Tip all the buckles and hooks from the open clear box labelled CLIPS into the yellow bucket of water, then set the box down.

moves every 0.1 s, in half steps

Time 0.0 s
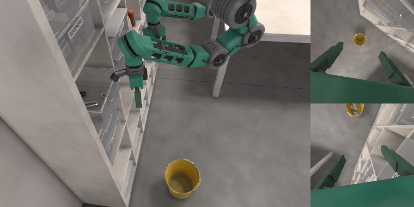C549 R490680493500600498412499452104e566643545 L474666396498600500484500599104e554640433

hold
B498495500
B493483500
B486469501
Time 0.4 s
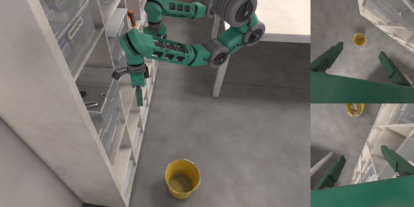C549 R492680496500600498412499452104e567643548 L476666400498600500484500599104e556640436

B483461501
B484463501
B489474500
hold
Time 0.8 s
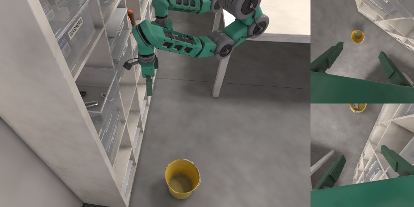C549 R501680510500600499412499452104e575643562 L485666414498600500484499599104e564640449

hold
hold
hold
hold
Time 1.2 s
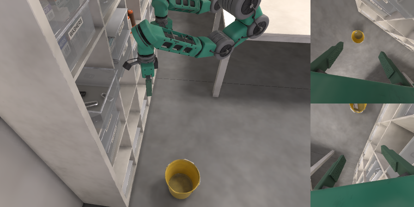C549 R500680509500600499412499452104e575643561 L484666412498600500484499599104e564640449

hold
L493500507499494504476
L487500516497486509500
L480502523496476513500
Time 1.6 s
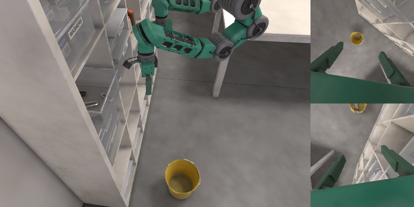C549 R500680509500600499412499452104e575643561 L482666415494600499477500597103e564643450

L476502527493472516500e509536508
L472502531496468518500
L472502531497468520500
L472500526497468520500
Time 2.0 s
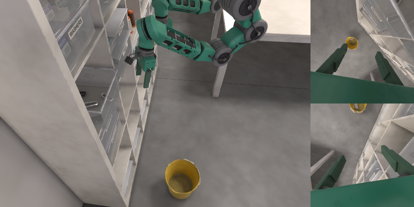C549 R500680509500600499412499452104e575643561 L477667420483598493458499591080e565651451

Re500498500 L472502526499468521500e514526508
L472504523499468521500
L473506522500468523500
L472504520503470523500
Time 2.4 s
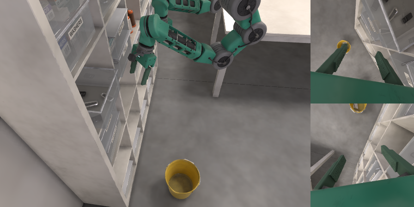C549 R500680509500600499412499452104e575643561 L471667426469594486437490577080e568657453

L473504519503470523500
L475504514503470523500
L473506513505470524500
L473506510505472524500
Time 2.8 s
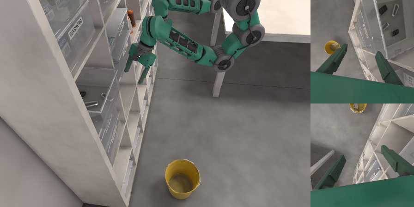C549 R500680509500600499412499452104e575643561 L465669429457588481425477562080e571663454

L473506510506472525500
L475506509506472525500
L475508506509472525500
L476508505509474525500
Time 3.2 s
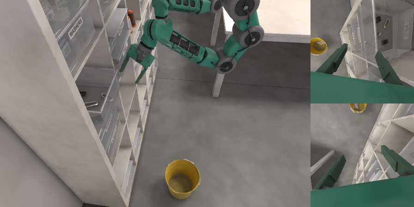C549 R500680509500600499412499452104e575643561 L460670430446581476420460544080e575666454

L476508502510474527500
L476508502510474527500
L476508499510476527500
L476508496512478528500
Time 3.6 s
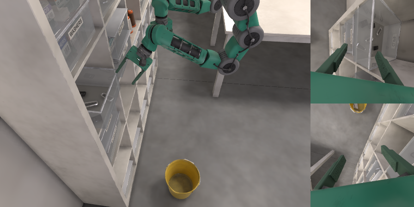C549 R500680509500600499412499452104e575643561 L455672430436571471423442527080e579668455

L477510495513478527500
L480508495513480524500
L483506495510484521500
L489506494507490515500
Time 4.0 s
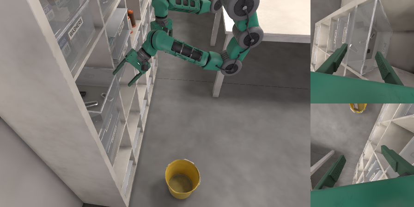C549 R500680509500600499412499452104e575643561 L451673429429563468431428511080e582670455

L491506497504492510500
L494502497503496506500
hold
hold
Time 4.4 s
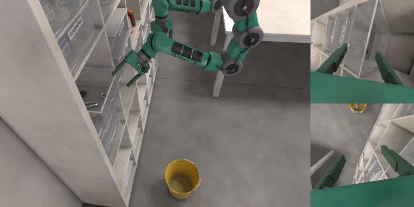C549 R500680509500600498412499452104e575643561 L450674429428561467434426508080e583670455

hold
L490510493
L479520482
L467530465
L460534455
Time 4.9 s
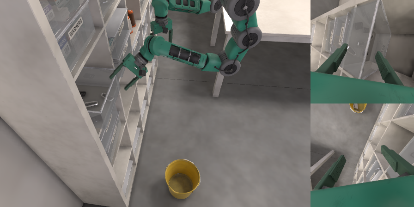C549 R500680509500600499412499452104e575643561 L446677425428561467434426509080e580670455

L453542457500498500500
L449544467500498500491
L459538485500502494500
L475530498503506486484
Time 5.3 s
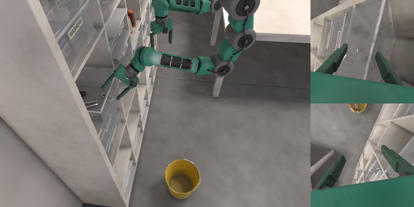C549 R500680509500600499412499452104e575643561 L436686418429562467432427508080e571671454

L490518502505508477500
L503510497507510470477
L513508496509510467500
L514508497511510466480
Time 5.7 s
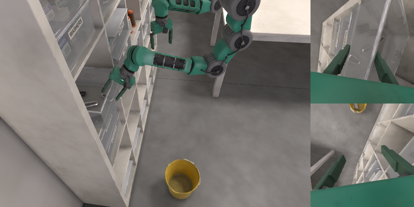C549 R500680509500600499412499452104e575643561 L435689418438574474422439510066e562669452

L516510498511510466500
L517514500512508464490
L521518498512506464500
L523520503512506464489
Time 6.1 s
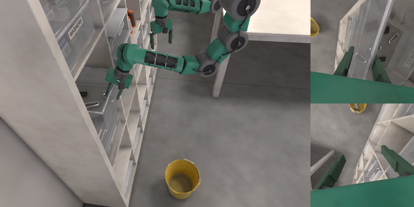C549 R500680509500600498412499452104e575643561 L439691418460590485409461511043e551665449

L523518503512506464500
L525520502514504466491
L527520504514504466500
L528518505512502467500
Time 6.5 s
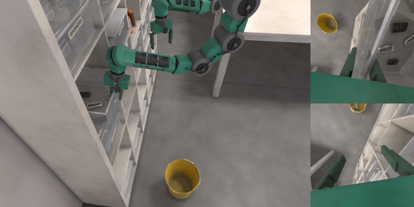C549 R500680509500600498412499452104e575643561 L444695418483598495402484512030e542660445

L524512507510502473500
L521512504508500480500
hold
L503500500501500496500
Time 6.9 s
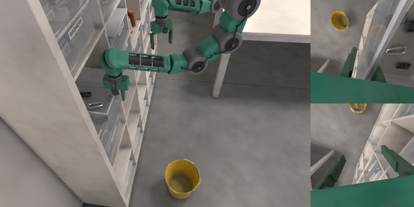C549 R500680509500600499412499452104e575643561 L448697419498600500401498512030e538657444

hold
L500500500500500500470
hold
hold
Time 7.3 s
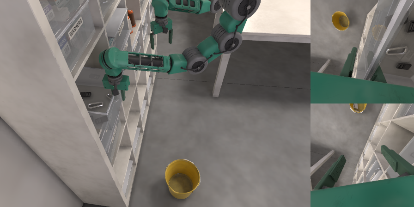C549 R500680509500600499412499452104e575643561 L448697419499600500401499512030e537657444

hold
hold
hold
hold
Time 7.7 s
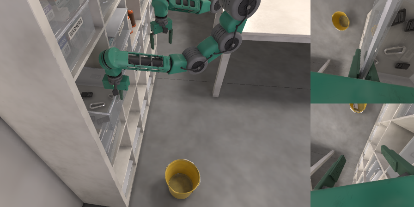C549 R500680509500600499412499452104e575643561 L448697419499600500401499512007e537657444

hold
hold
hold
hold
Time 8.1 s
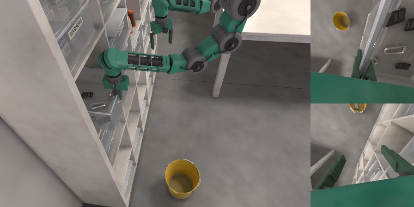C549 R500680509500600499412499452104e575643561 L448697419500600500401500513004e537656444

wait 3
L499498499
hold
hold
L516486496500500508500
L535474495502500513500
L552468492502500516500
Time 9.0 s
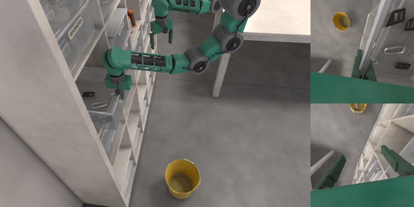C549 R500680509500600499412499452104e575643561 L452695418497600500401497513004e541658444

L564468492502500513500
L580476489
L596486487
L603494486
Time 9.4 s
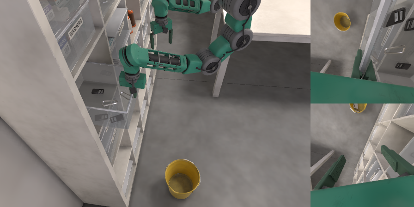C549 R500680509500600498412499452104e575643561 L469692416494600501401494513004e556661447

L606494486500500506500
L604492487
L606494486
L607496484
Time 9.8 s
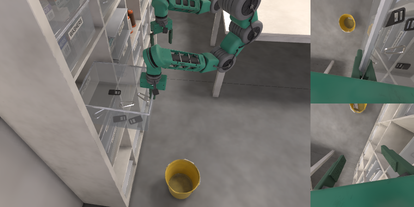C549 R500680509500600499412499452104e575643561 L491691413493600501401493513004e574663454

L606496486
L604494487
L602494487
L585496488
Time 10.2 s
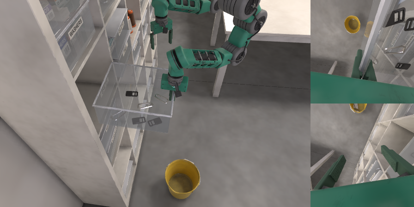C549 R500680509500600499412499452104e575643561 L514691410493600501401493513004e588661465

L561496492
L530496495
hold
hold
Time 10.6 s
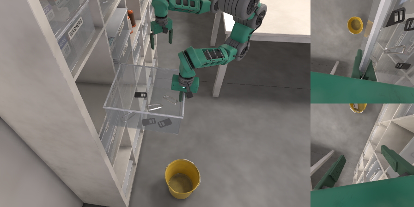C549 R500680509500600499412499452104e575643561 L522692409494600501401494513004e591659470

L496494499502500507500
L497494500502500510500
hold
hold
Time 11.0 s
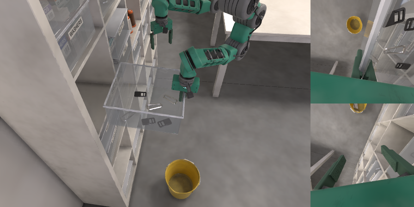C549 R500680509500600499412499452104e575643561 L522691410492600501401492513004e592659471

hold
hold
L496496499
L494496497
L494494497500500508500
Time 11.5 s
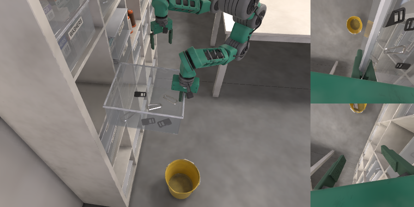C549 R500680509500600499412499452104e575643561 L522692409492600501401492513004e591659470

L496494499
hold
hold
B498498501
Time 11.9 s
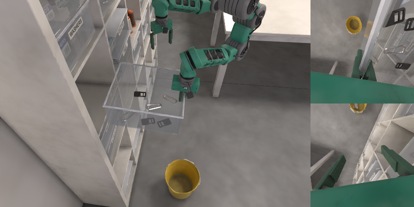C549 R500680509500600499412499452104e575643561 L522691409491600501401491513004e592660471

B493490505
B485479511
B476468517
B470459521
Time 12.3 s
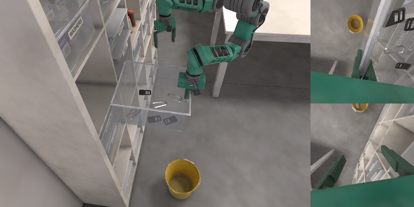C549 R506680513500600499414499450104e580643568 L531691414491600501401491510004e599660478

B466453524
B464449526
B463449527
B464450526
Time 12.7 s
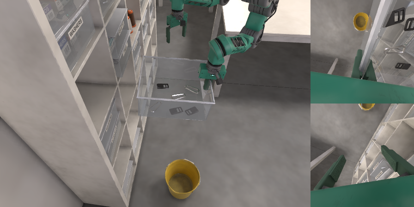C549 R524680527500600499418499443104e593643587 L556691430491600500400491503004e619660498

B468456523
B473462519
B479472515
B487483509
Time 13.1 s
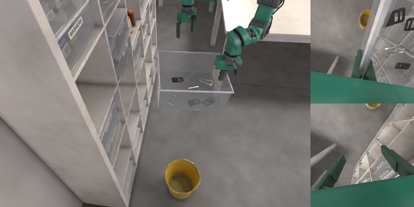C549 R537680539500600499421499439104e603643603 L575692444491600500400491497004e634660516

hold
hold
hold
hold
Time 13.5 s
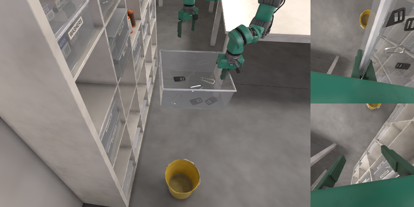C549 R538680540500600498421499438104e603643604 L576691445491600499400491496004e635660517

hold
hold
L500498500
R500506500 L500502500
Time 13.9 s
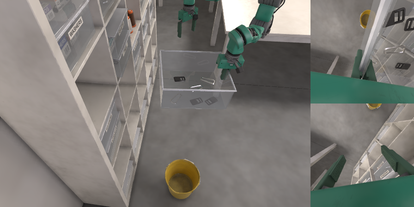C549 R538680540500600498421499438104e603643604 L577692445491600500400491496004e635660517

R500514500e500514500 L499510499e499514499
R500524500e500526500 L497518497e497526494
R499532499e500534500 L499528499e499534496
R499540499e500538500 L497536500e500538500
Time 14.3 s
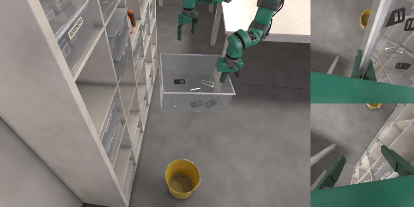C549 R538686540500600499421499438104e604648604 L577698445491600500400491496004e635664517

R500548500e500544500 L497544500e501540501
R500552500e501548501 L499546499e501544501
R500548500e500546500 L499544499e500546500
R500546497e500546500 L497542497e499548499
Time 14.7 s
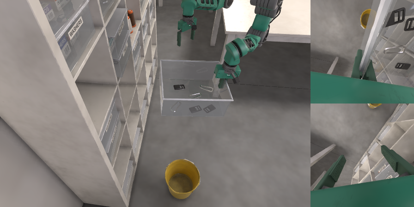C549 R538696540500600499421499438104e604657604 L577707445491600500400491496004e635673518

R500544497e500546500 L497540500e499546499
R500544500e500546500 L499540499e499544499
R500544500e500546500 L499540499e499544499
R500544500e500546500 L499540499e499544499
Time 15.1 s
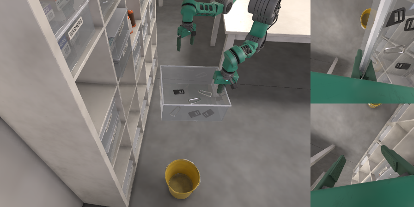C549 R538706540500600499421499438104e604667604 L577718445491600500400491496004e635683518

R500546500e500546500 L497540500e500546500
R500546500e500546500 L497540500e499546499
R499546499e500546500 L497540500e499546499
R499546499e500546500 L497542497e499546499
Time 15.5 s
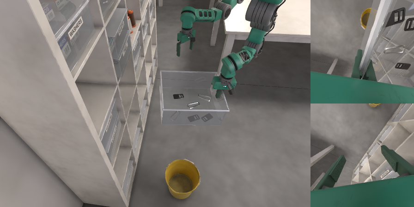C549 R538716540500600499421499438104e604677604 L577727445491600500400491496004e635693518

R499546499e500546500 L497540497e499544499
R500544500e500544500 L499540499e499544499
R500542500e500544500 L497538500e500544500
R500546500e500546500 L497542500e500544500
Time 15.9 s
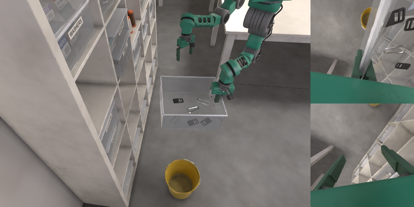C549 R538724540500600499421499438104e604686604 L577736445491600500400491496004e635703518

R499546499e500546500 L499542499e500544500
R499546499e500546500 L499542499e499544499
R500542500e500542500 L499536499e499542499
R500540500e500542500 L496534499e499542499
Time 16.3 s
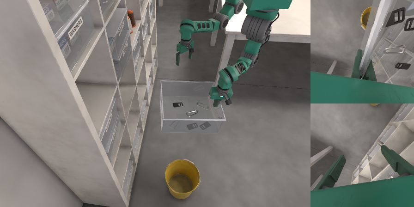C549 R538735540500600499421499438104e604696604 L577746445491600500400491496004e635712518

R500542500e500542500 L497536500e499542499
R499540499e500542500 L499536499e499542499
R501532499e499538499 L499528499e497538497
R500522497e499530499 L497520497e499530496
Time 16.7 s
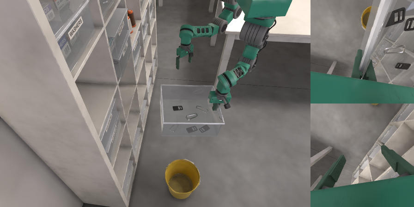C549 R539743540500600498421499438104e604704604 L577754445491600500400491496004e635721518

R499514499e499516499 L496508499e499518499
hold
hold
hold
hold
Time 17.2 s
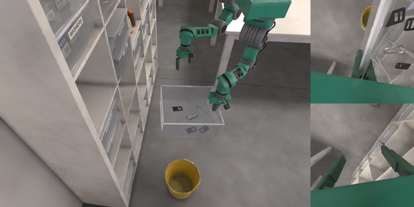C549 R538744540500600499421499438104e603706604 L577755445491600500400491496004e635723517

L499498499
R500508500e500508500 L499504499e499506499
R500516500e500518500 L499512499e499516499
R500526500e500526500 L497520497e499526496
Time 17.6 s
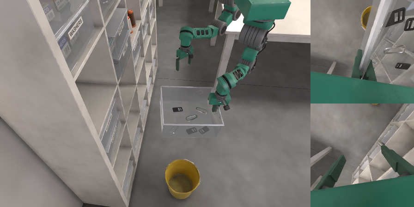C549 R538746540500600498421499438104e604708604 L577757445491600500400491496004e635725517

R499536499e500532500 L496530499e500532500
R500546500e501538501 L497540500e501536501
R500546500e501542501 L499542501e501538501
R501544499e500542500 L499540499e500540500
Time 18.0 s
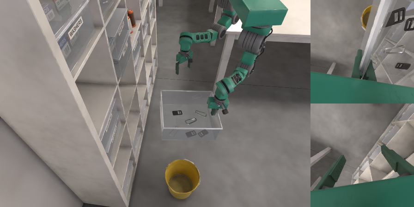C549 R538755540500600499421499438104e604716604 L577767445491600500400491496004e635732518

R500540497e500540500 L497536497e499540499
R499540499e500540500 L497536497e499540499
R500538500e500540500 L499532499e499538499
R500540500e500540500 L499534499e500538500
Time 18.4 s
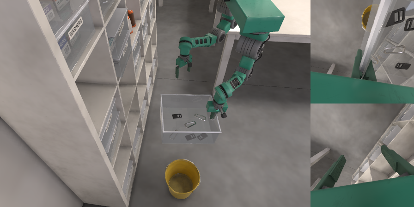C549 R538764540500600499421499438104e604724604 L577775445491600500400491496004e635741518

R499538499e500538500 L499534499e500538500
R499538499e500538500 L497534500e499538499
R499536499e500538500 L496532499e500538497
R500538500e500540500 L496534499e499538499
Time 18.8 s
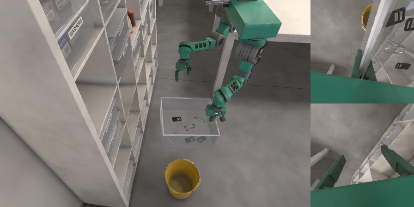C549 R538771540500600499421499438104e604733604 L577782445491600500400491496004e635749518

R500538500e500538500 L499532499e499538499
R500540500e500540500 L499534499e500540500
R500540500e500540500 L499534499e499538499
R499538499e500540500 L499534499e500538500
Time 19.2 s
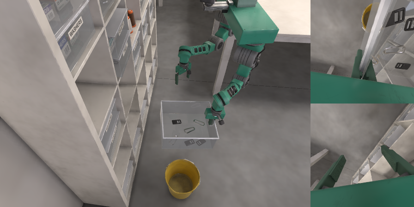C549 R538780540500600499421499438104e604741604 L577791445491600500400491496004e635757518

R499538499e500538500 L499534499e500538500
R499538499e500538500 L496534499e499538499
R501538499e500538500 L496532499e500536497
R501538499e500538500 L499534499e500536500
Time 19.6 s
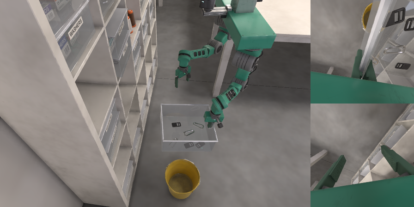C549 R538787540500600499421499438104e604749604 L577798445491600500400491496004e635765518

R500538500e500538500 L499534499e500538500
R500538500e500538500 L499534499e499538499
R499538499e500538500 L496532499e499538499
R499536499e500538500 L497532500e500536500
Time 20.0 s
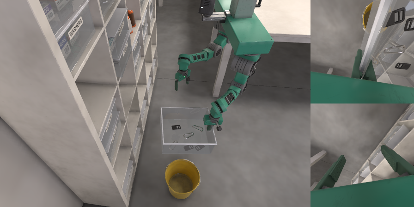C549 R538796540500600499421499438104e604757604 L577807445491600500400491496004e635773518

R499536499e500536500 L499532499e500536500
R500536500e500536500 L499532499e499536499
R500538500e500538500 L497532497e499536499
R499536499e500538500 L497530500e499536499
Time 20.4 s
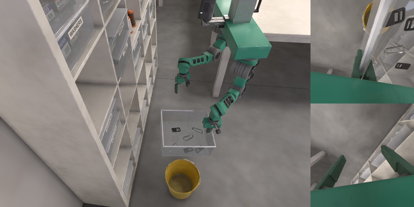C549 R538804540500600499421499438104e604765604 L577815445491600500400491496004e635781518

R499528499e499532499 L497524500e499534499
R499518499e500526497 L499514499e499528496
R500510500e500516497 L497504497e499516496
Re500504500 Le499502499
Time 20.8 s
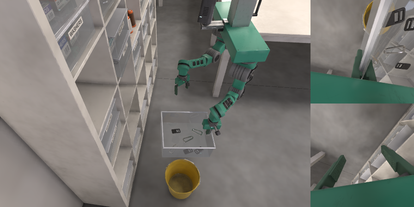C549 R538807540500600498421499438104e603770604 L577818445491600500400491496004e635787517

hold
hold
hold
L500502475494500500500
L504508448489500494500
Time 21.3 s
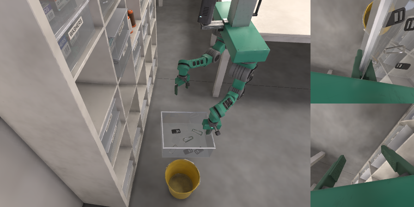C549 R539807540500600499421499438104e604770604 L577819444493600499400493496004e634787516

L509514419483502486500
L516518401479504482500
L521516398476506479500
L524510401474508478500
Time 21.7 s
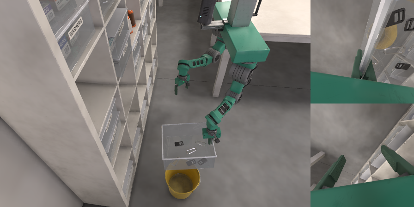C549 R538807540500600498421499438104e604770604 L580823428507599487400507498004e628789507

L521506406474512478500
L517504408476512479500
L512502411473514482500
L505502412471516483500
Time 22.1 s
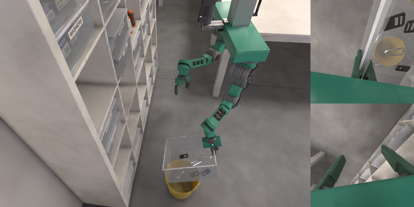C549 R538807540500600498421499438104e604770604 L585825408525592469404527503004e623792501

L498502417473520485500
L492500419473520488500
L486498425472522489500
L482496432470522490500
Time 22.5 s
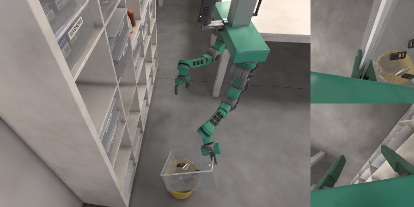C549 R538807540500600498421499438104e604770604 L585826391532580449409542508004e620794497

L479496438470524490500
L477494444472522492500
L471492452470522493500
L468492461472524495500
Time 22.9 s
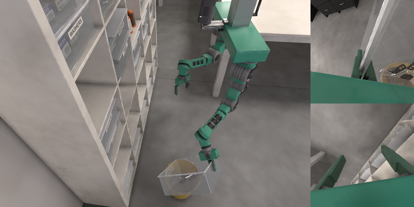C549 R539807540500600499421499438104e604770604 L581826379530563429416554512004e620795497

L466492469470524496500
L466492478470522496500
L463492486469522498500
L462490493470524499500
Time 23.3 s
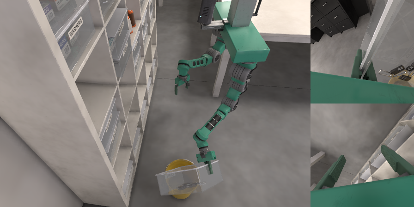C549 R538807540500600499421499438104e604770604 L573824372519541411423563512005e623797500

L463492506469522500500
L466492515469520500500
L473496519476516502500
L480496517483512503500
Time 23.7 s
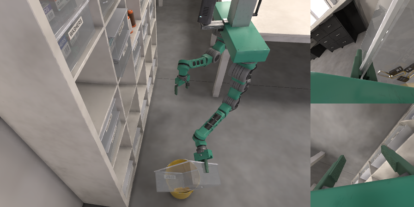C549 R538807540500600499421499438104e604770604 L567823375507521402426567509006e627798504

L489496509492508503500
L496496501
hold
L500496497497498503500
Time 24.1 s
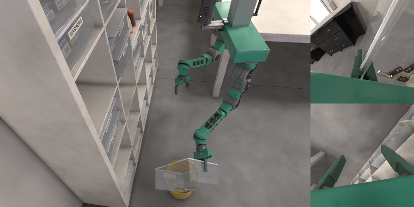C549 R538807540500600499421499438104e604770604 L565823376503518402427568510006e628798505

hold
hold
L490494516487506504500
L482492533476512502500
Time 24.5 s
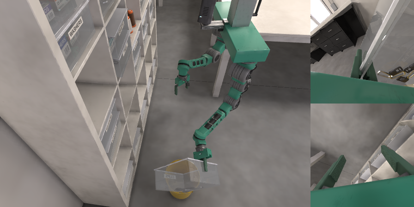C549 R538807540500600498421499438104e604770604 L565823377503514401427568508006e629798506

L481496546473514502500
L484496548477512503500
L489498548477510506500
L494498547479508505500
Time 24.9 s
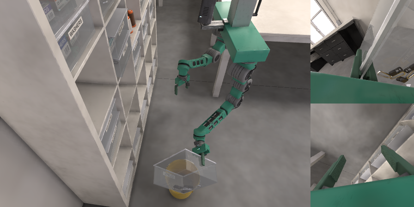C549 R539807540500600499421499438104e604770604 L562822386495498400428569502006e634798509

L498500551479506505500
L502502555477506506500
L504506559477506506500
L504506559476504505500
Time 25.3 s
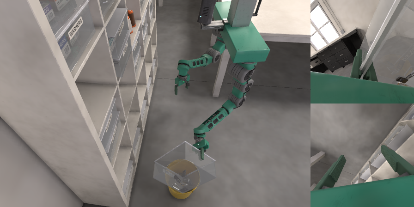C549 R538807540500600499421499438104e604770604 L562823399490481402427568494006e639797511

L505508558476502505500
L506510559477502506500
L505512561477500506500
L506512562477500506500
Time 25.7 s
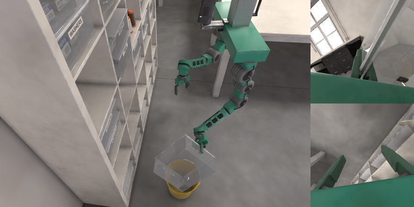C549 R538807540500600499421499438104e604770604 L563826412490466407426565484006e641798509

R499500499 L505512561475500506500
L506516562475500506500
L505518564475500506500
L505522566475500506500
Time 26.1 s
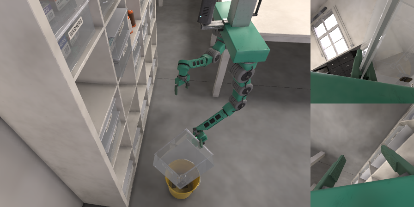C549 R538807540500600499421499438104e604770604 L565830426490450414424560474005e638799504

L508526569473500505500
L508530569472500506500
L506528556476498505500
L503520540482498504500e453508485
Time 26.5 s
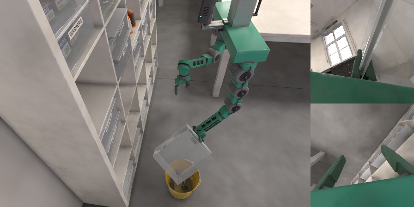C549 R538807540500600499421499438104e604770604 L566836440491435424423553464004e628802500

L503510520e473506493
L503504506
hold
hold
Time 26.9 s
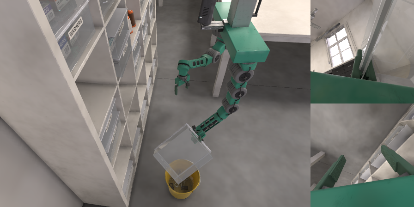C549 R539807540500600499421499438104e603771604 L567838443492433426423551462004e624803499

hold
hold
L500494497
hold
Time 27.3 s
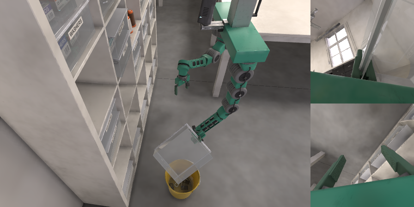C549 R538807540500600499421499438104e603771604 L566838443492433426423551462004e624803499

L501494499
hold
hold
hold
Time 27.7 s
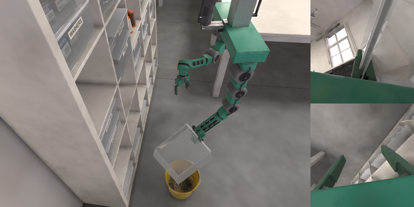C549 R538807540500600499421499438104e603771604 L567838443492433426423551462004e625803499

hold
hold
hold
hold
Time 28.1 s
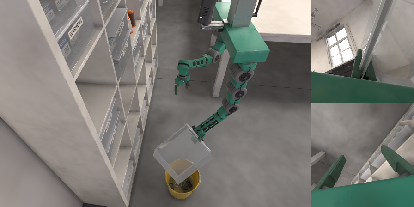C549 R538807540500600499421499438104e603771604 L567838443492433426423551462004e625803499

hold
hold
hold
L500484477506500503500
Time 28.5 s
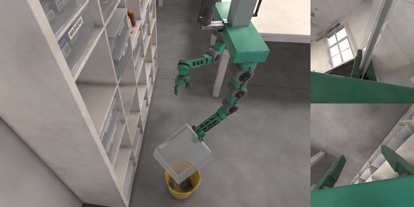C549 R538807540500600499421499438104e603771604 L567838443492433426423551462004e625803499

L495470453513500501500
L495458422524500501500
L493452401533500501500
L491456388537500500500
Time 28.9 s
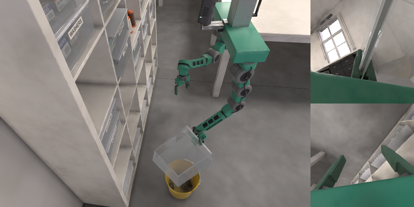C549 R538807540500600498421499438104e603771604 L565832431491444417424558470004e637800504

L489462386537500500500
L489466386535500501500
L489468386535498501500
L490474387535496501500
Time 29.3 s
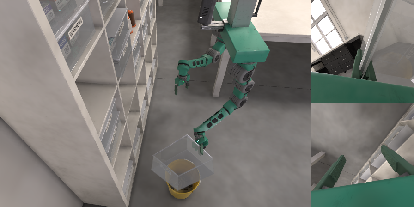C549 R538807540500600498421499438104e603771604 L563825408489470405426566488004e640798510

L493480393535492501500
L500486400537488502500
L507492409537486502500
L516496423534484502500
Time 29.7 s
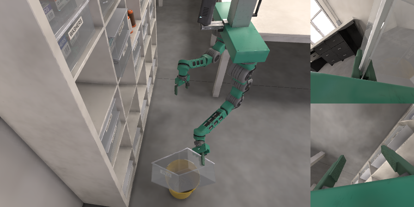C549 R538807540500600498421499438104e603771604 L562823384496502400428569504004e633798509

L525498435533482504500
L529500453533482507500
L531500466533480507500
L532502478533480507500
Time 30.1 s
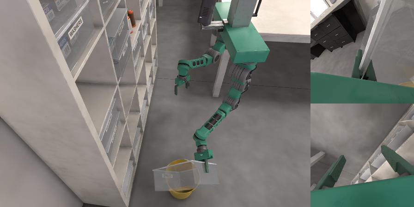C549 R538807540500600498421499438104e603771604 L567823374507524403426567511004e626798504

L534504488531478508500
L535502501530478510500
L536502512530476510500
L531502522530476512500
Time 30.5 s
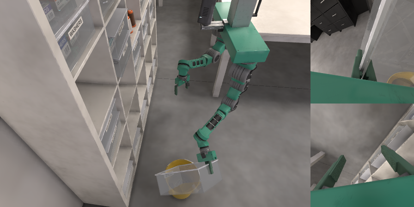C549 R538807540500600498421499438104e603771604 L576824374522549416421560514004e622796499

L530502529528476514500
L527500538527476515500
L527502546527476515500
L523502556529476517500
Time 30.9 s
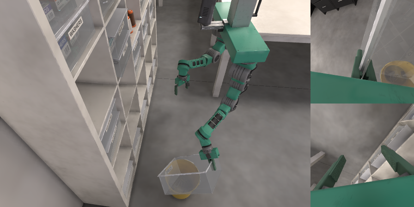C549 R538807540500600499421499438104e603771604 L581825380529566431415551513004e620795497

L519500563527478518500
L514496569527478521500
L511496575527476521500
L505496581527478521500
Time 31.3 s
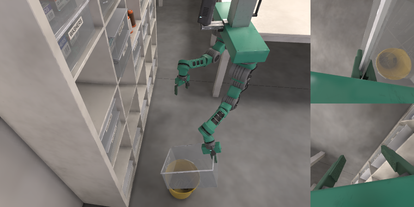C549 R538807540500600499421499438104e603770604 L585825394530582452408539509004e621793499

L498496585526480522500
L490494591526482528500
L481490594526484531500
L477488595524488529500
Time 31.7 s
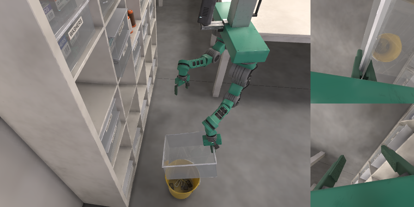C549 R538807540500600499421499438104e603770604 L584824412520594472402521503004e625791504

L474486598523488531500
L474480604524490532500
L477476606524492532500
L484478591520496525500
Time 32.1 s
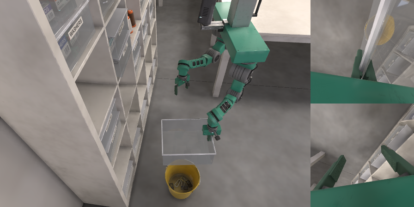C549 R538807540500600499421499438104e603770604 L578820436498600492400498498004e632788513

L490484568514498520500
L495490537
L497494511503498506500
L499498501
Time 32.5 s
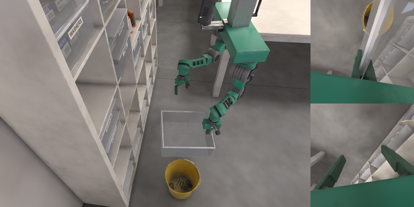C549 R538807540500600499421499438104e603770604 L577818445491600499400491496004e635787517

L499498499
hold
R500496500 L499492499
R500486500e501482501 L499484499e497484497
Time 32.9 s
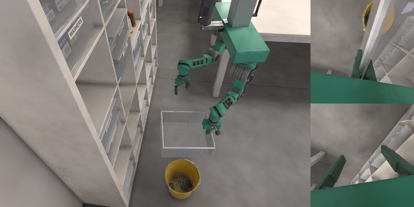C549 R538807540500600499421499438104e603770604 L577818445491600499400491496004e635787517

R499476499e501472501 L497472497e499472499
R499466499e500464500 L497462497e499462499
R500462500e500460500 L499458499e499458499
R499452499e500452500 L499448499e499454499
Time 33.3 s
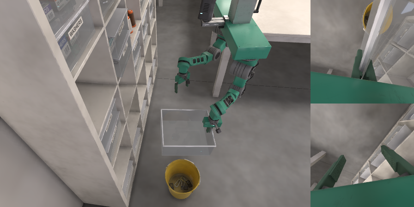C549 R538800540500600498421499438104e604763604 L577811445491600499400491496004e635780517

R500444500e499448499 L499440499e497450497
R500444500e499450499 L499440499500500506500e497450497
R499446499e500450500 L497444500e499450499
R500452500e500450500 L499448501e499452499
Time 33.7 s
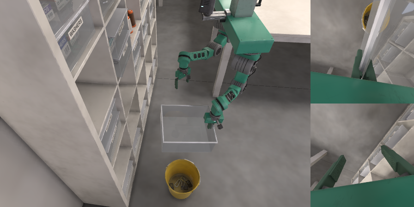C549 R538789540500600499421499438104e603753604 L577800445491600500400491496004e635769517

R500452500e500452500 L499448499e499452499
R500456500e500454500 L499452499e499454499
R500454497e500454500 L499452499e500454500
R499454499e500454500 L499450499e500454500
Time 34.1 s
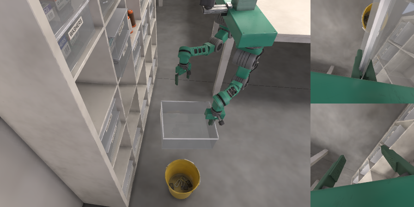C549 R538779540500600498421499438104e603742604 L577790445491600500400491496004e635759517

R500454500e500454500 L499450499e499454499
R500452500e500454500 L497450500e499452499
R500454500e500454500 L497452500e501454499
R499454499e500454500 L499452499e500454500
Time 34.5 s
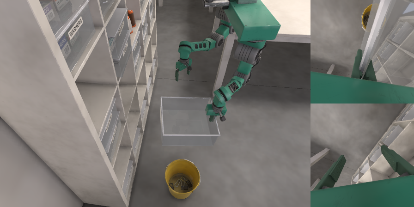C549 R538769540500600498421499438104e603733604 L577780445491600500400491496004e635750517

R500456500e500454500 L499452499e499454499
R500454500e500454500 L499448499e499454499
R500456500e500456500 L497452500e500456500
R499456499e500456500 L497452500e500456500
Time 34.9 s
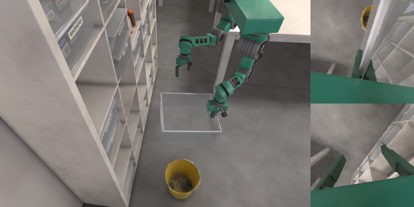C549 R538759540500600499421499438104e603723604 L577770445491600500400491496004e635740517

R499458499e500456500 L499456499e500456500
R500454500e500454500 L499450499e499454499
R500454500e500456500 L499452499e499454499
R500456500e500456500 L497454500e500456500
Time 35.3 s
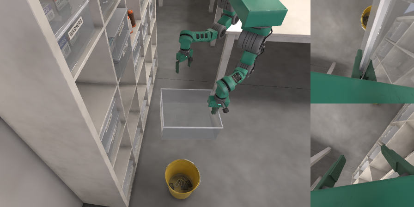C549 R538750540500600498421499438104e603714604 L577761445491600500400491496004e635731517

R500464500e500460500 L500460500e501458501
R501474499e501466501 L499468499e501464501
R501484499e501478501 L499478499e500478500
R499490499
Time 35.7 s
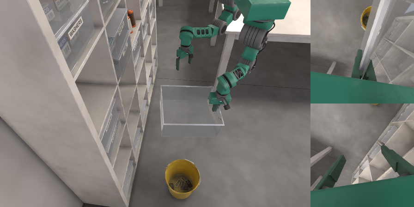C549 R539744540500600498421499438104e604707604 L577755445491600500400491496004e635723517

hold
hold
hold
R500500500
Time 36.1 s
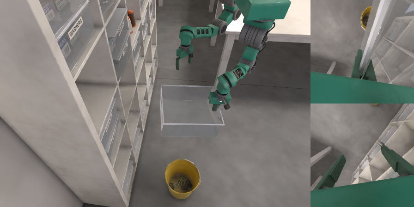C549 R538744540500600499421499438104e603706604 L577755445491600500401491496004e635723517

hold
R500496500e500496500 L499492499e500494497
R500486500e500488500 L499484499e500486497
R499476499e500478500 L497474500e499476499
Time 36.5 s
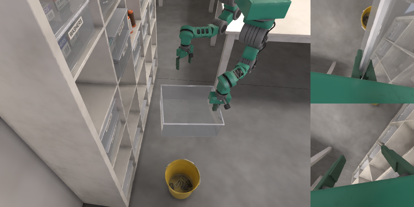C549 R538743540500600499421499438104e604705604 L577754445491600500400491496004e635722517

R499468499e500470500 L497464500e499470499
R500460500e499464499 L499456499e499464496
R500454500e499458499 L499450499e497460497
R499452499e499456499 L499448499e499458496
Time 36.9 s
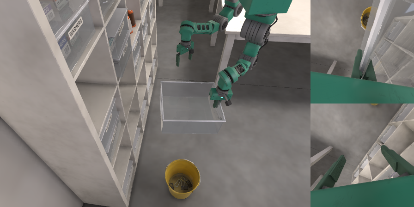C549 R538735540500600499421499438104e603698604 L577746445491600500400491496004e635715517

R500456500e500458500 L497452500e499458499
R500458500e500458500 L499456499e499458499
R500460500e500458500 L499458499e500458500
R500460500e500458500 L499456499e499458499
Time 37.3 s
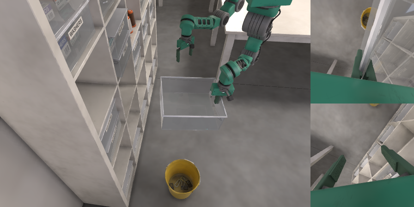C549 R538726540500600499421499438104e603689604 L577737445491600500400491496004e635706517

R499456499e500458500 L497452500e500456497
R501454499e500456500 L497450500e500456497
R501458499e500456500 L499454499e499456499
R500458500e500456500 L499454499e499456499
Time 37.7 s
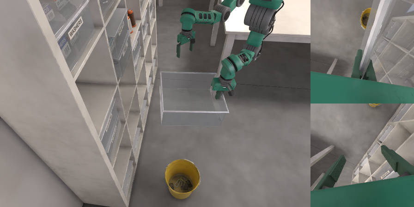C549 R538716540500600498421499438104e603680604 L577727445491600500400491496004e635697517

R500456500e500456500 L500452500e499456499
R499456499e500456500 L497452500e499456499
R499458499e500456500 L499454499e499458499
R500458500e500458500 L499456499e499458499
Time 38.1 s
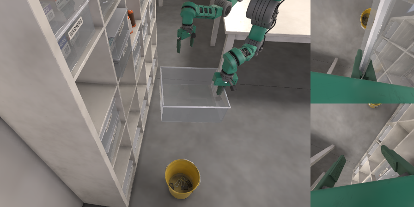C549 R538707540500600499421499438104e603671604 L577718445491600500400491496004e635688517

R500456500e500458500 L499454499e499458499
R500460500e500460500 L497456500e500458500
R500460500e500460500 L497456500e500458500
R500460500e500460500 L499456499e499458499
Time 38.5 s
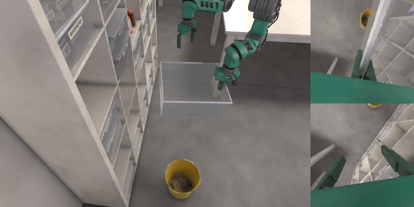C549 R538699540500600499421499438104e603662604 L577710445491600500400491496004e635679517

R500458500e500458500 L499456499e499460499
R499458499e500458500 L499454499e499460499
R499460499e500460500 L499456501e500460500
R500460500e500460500 L497456500e500460500
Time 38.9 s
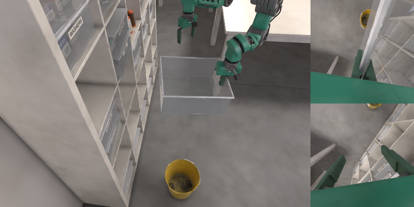C549 R538690540500600498421499438104e603653604 L577701445491600500400491496004e635670517

R500460500e500460500 L499458499e499460499
R500460500e500460500 L499456499e499460499
R499468499e500464500 L499464499e500462500
R500476500e501470501 L497472500e501466501
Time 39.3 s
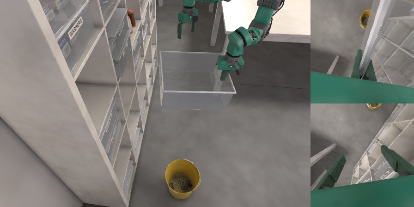C549 R538682540500600498421499438104e603645604 L577693445491600500400491496004e635662517

R500486500e501482501 L499484501e501478501
Le500494500
L499494499
hold
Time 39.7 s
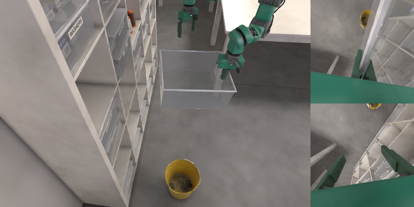C549 R538680540500600499421499438104e604643604 L577692445491600500400491496004e635659518

hold
hold
B502502499
B507509496
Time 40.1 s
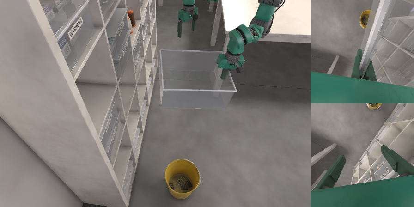C549 R538680540500600499421499438104e603643604 L577691445491600500401491496004e635659517

B514519491
L496494496 B523529485
B530538480
B536545477
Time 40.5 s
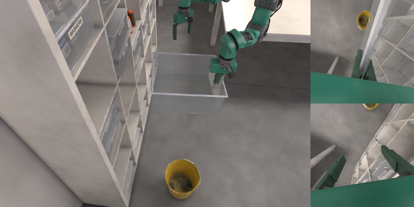C549 R531680533500600498419499441104e597643593 L567691437491600500400491499004e625659505

B539549475
B540549474
B539548474
B535544477
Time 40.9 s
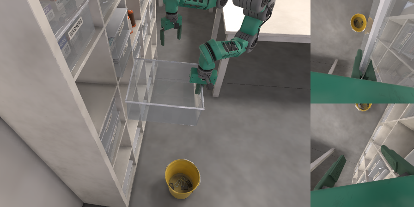C549 R511680517500600498415499448104e584643573 L539691419491600501401491508004e605659484

B530537481
B523528485
B514518490
hold
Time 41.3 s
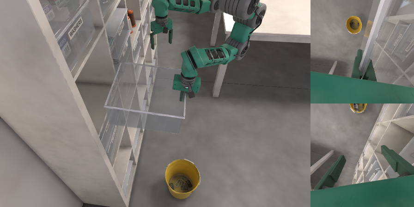C549 R499680509500600498412499452104e575643562 L522691409491600501401491512004e592659471

hold
hold
hold
hold
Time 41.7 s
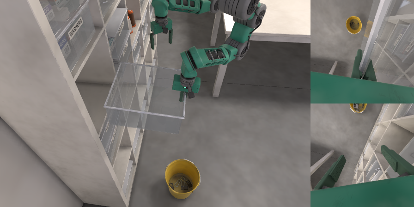C549 R500680509500600499412499452104e575643562 L523691409491600501401491512004e592659471

hold
L479498502
L453498505500500503500
L424496509500502503500
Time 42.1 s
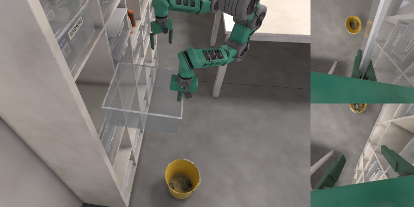C549 R500680509500600499412499452104e575643562 L519692410492600501401492512004e590660468

L405496511500502503500
L396496513500502503500
L393494513
L393494513
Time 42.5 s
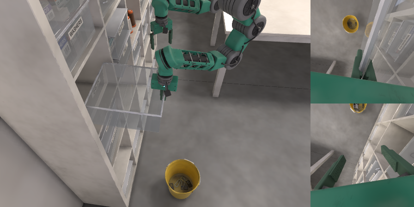C549 R500680509500600499412499452104e575643562 L498692413494600501401494513004e578662456

L394494511
L393496513
L393494513
L394494511
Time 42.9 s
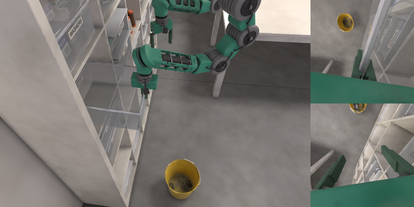C549 R500680509500600499412499452104e575643562 L476692416494600501401494513004e562662449

L395496510
L408502508501500504500
L422508508500500503500
L439514505499500501500
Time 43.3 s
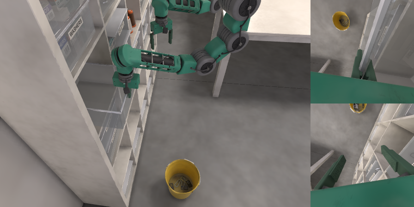C549 R500680509500600499412499452104e575643562 L457693418495600501401495513004e546659445

L451518505499502499500
L462522502500502497500
L469520503500500500500
L483510500
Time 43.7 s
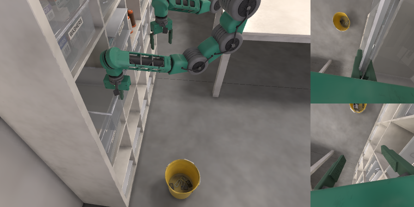C549 R500680509500600499412499452104e575643562 L449697419499600499401499513004e538657444

hold
hold
L500498500501500504500
hold
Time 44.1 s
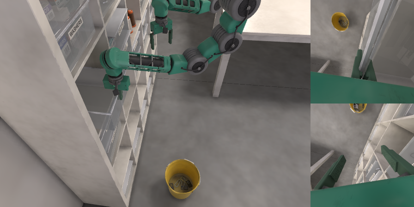C549 R500680509500600498412499452104e575643562 L448698419498600499401498513004e538658444

L500496500500500503500
L497496500
L497500500500500500529
L497500500500500500500
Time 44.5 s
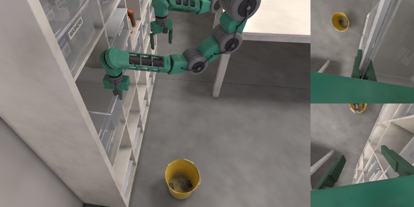C549 R500680509500600499412499452104e575643562 L448697419499600499401499513004e537657444

hold
hold
hold
hold
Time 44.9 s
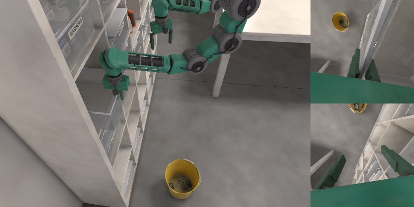C549 R500680509500600499412499452104e575643562 L448697419498600499401499513018e537657444

hold
hold
L500500500500500500525
L494498500499500504500
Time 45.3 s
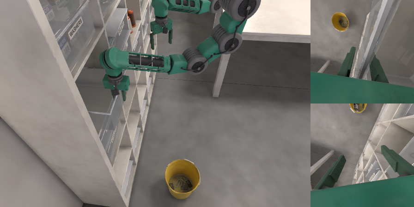C549 R500680509500600499412499452104e575643562 L448698419498600499401498512039e538658444

L489496500497500509500
L482490502493500518500
L475484500489500528500
L470480502486498534500
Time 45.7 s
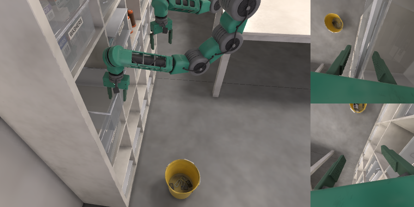C549 R500680509500600498412499452104e575643562 L445696419489599496401489513060e541660446

L469478500488496536500
L469476500489496534500
L470478499489494534500
L469476500488494536500
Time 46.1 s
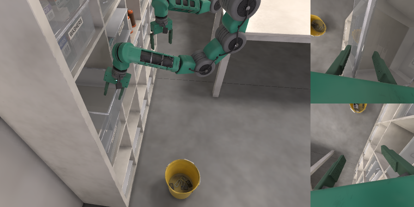C549 R500680509500600499412499452104e575643562 L439691419465593486407466512060e549665448

L470478502488492536500
L469478500489492534500
L470480499491492535500
L470478499491490535500
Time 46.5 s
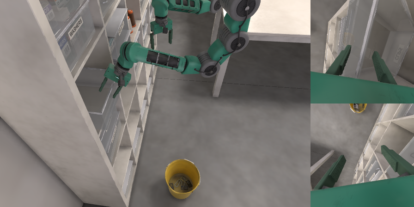C549 R500680509500600499412499452104e575643562 L432686419442578476419443511060e556669451

L475480500491488535500
L489472506492490528500
L511464511495494523500
L543456516497496514500
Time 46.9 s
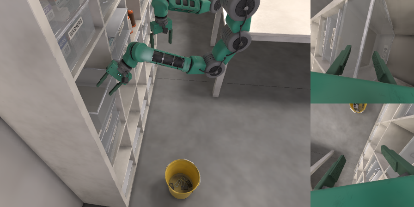C549 R500680509500600499412499452104e575643562 L429681420430564468431428509060e564671453

L570454523499498504540
L588450524500500500540
L592452523500500500540
L596458519499500499540
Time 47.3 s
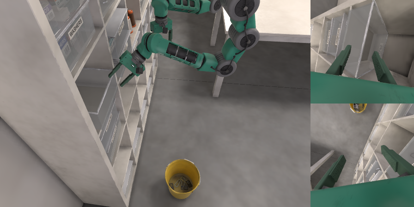C549 R500680509500600498412499452104e575643562 L447670425427560467434425508061e578671455

L594460516499500499540
L581468512501500499536
L562476511501500499500
L535488504
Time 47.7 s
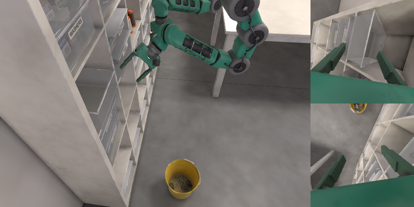C549 R500680509500600498412499452104e575643562 L462664428427560467434425508090e593668456

L516496501
hold
hold
hold
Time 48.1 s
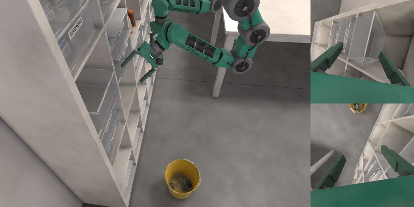C549 R500680509500600498412499452104e575643562 L465663428428561467434426509104e594668456

hold
hold
hold
L500502503
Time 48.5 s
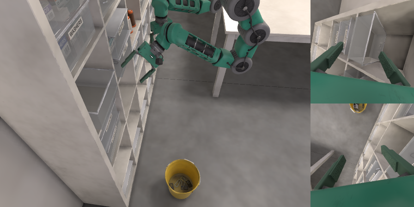C549 R500680509500600499412499452104e575643562 L465663428428561467434426509104e594668456

L500504503
hold
hold
hold
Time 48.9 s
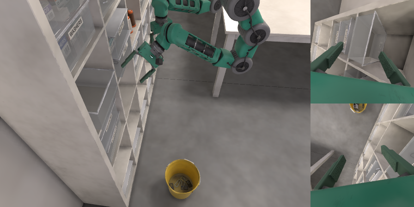C549 R500680509500600499412499452104e575643562 L465663428428561467434426509104e595668456

hold
hold
hold
hold
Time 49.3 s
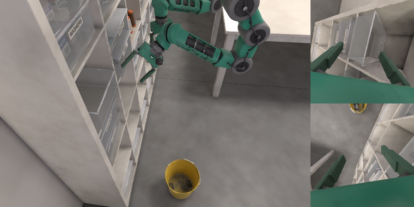C549 R500680509500600498412499452104e575643562 L465663428428561467434426509104e595668456

hold
hold
hold
hold
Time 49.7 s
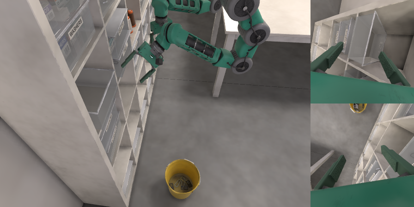C549 R500680509500600499412499452104e575643562 L465663428428561467434426509104e595668456

hold
hold
hold
hold
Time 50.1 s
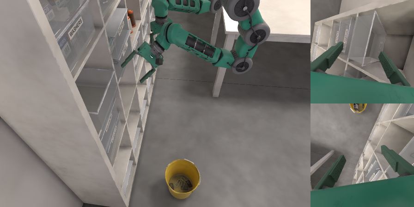C549 R500680509500600499412499452104e575643562 L465663428428561467434426509104e595668456

done
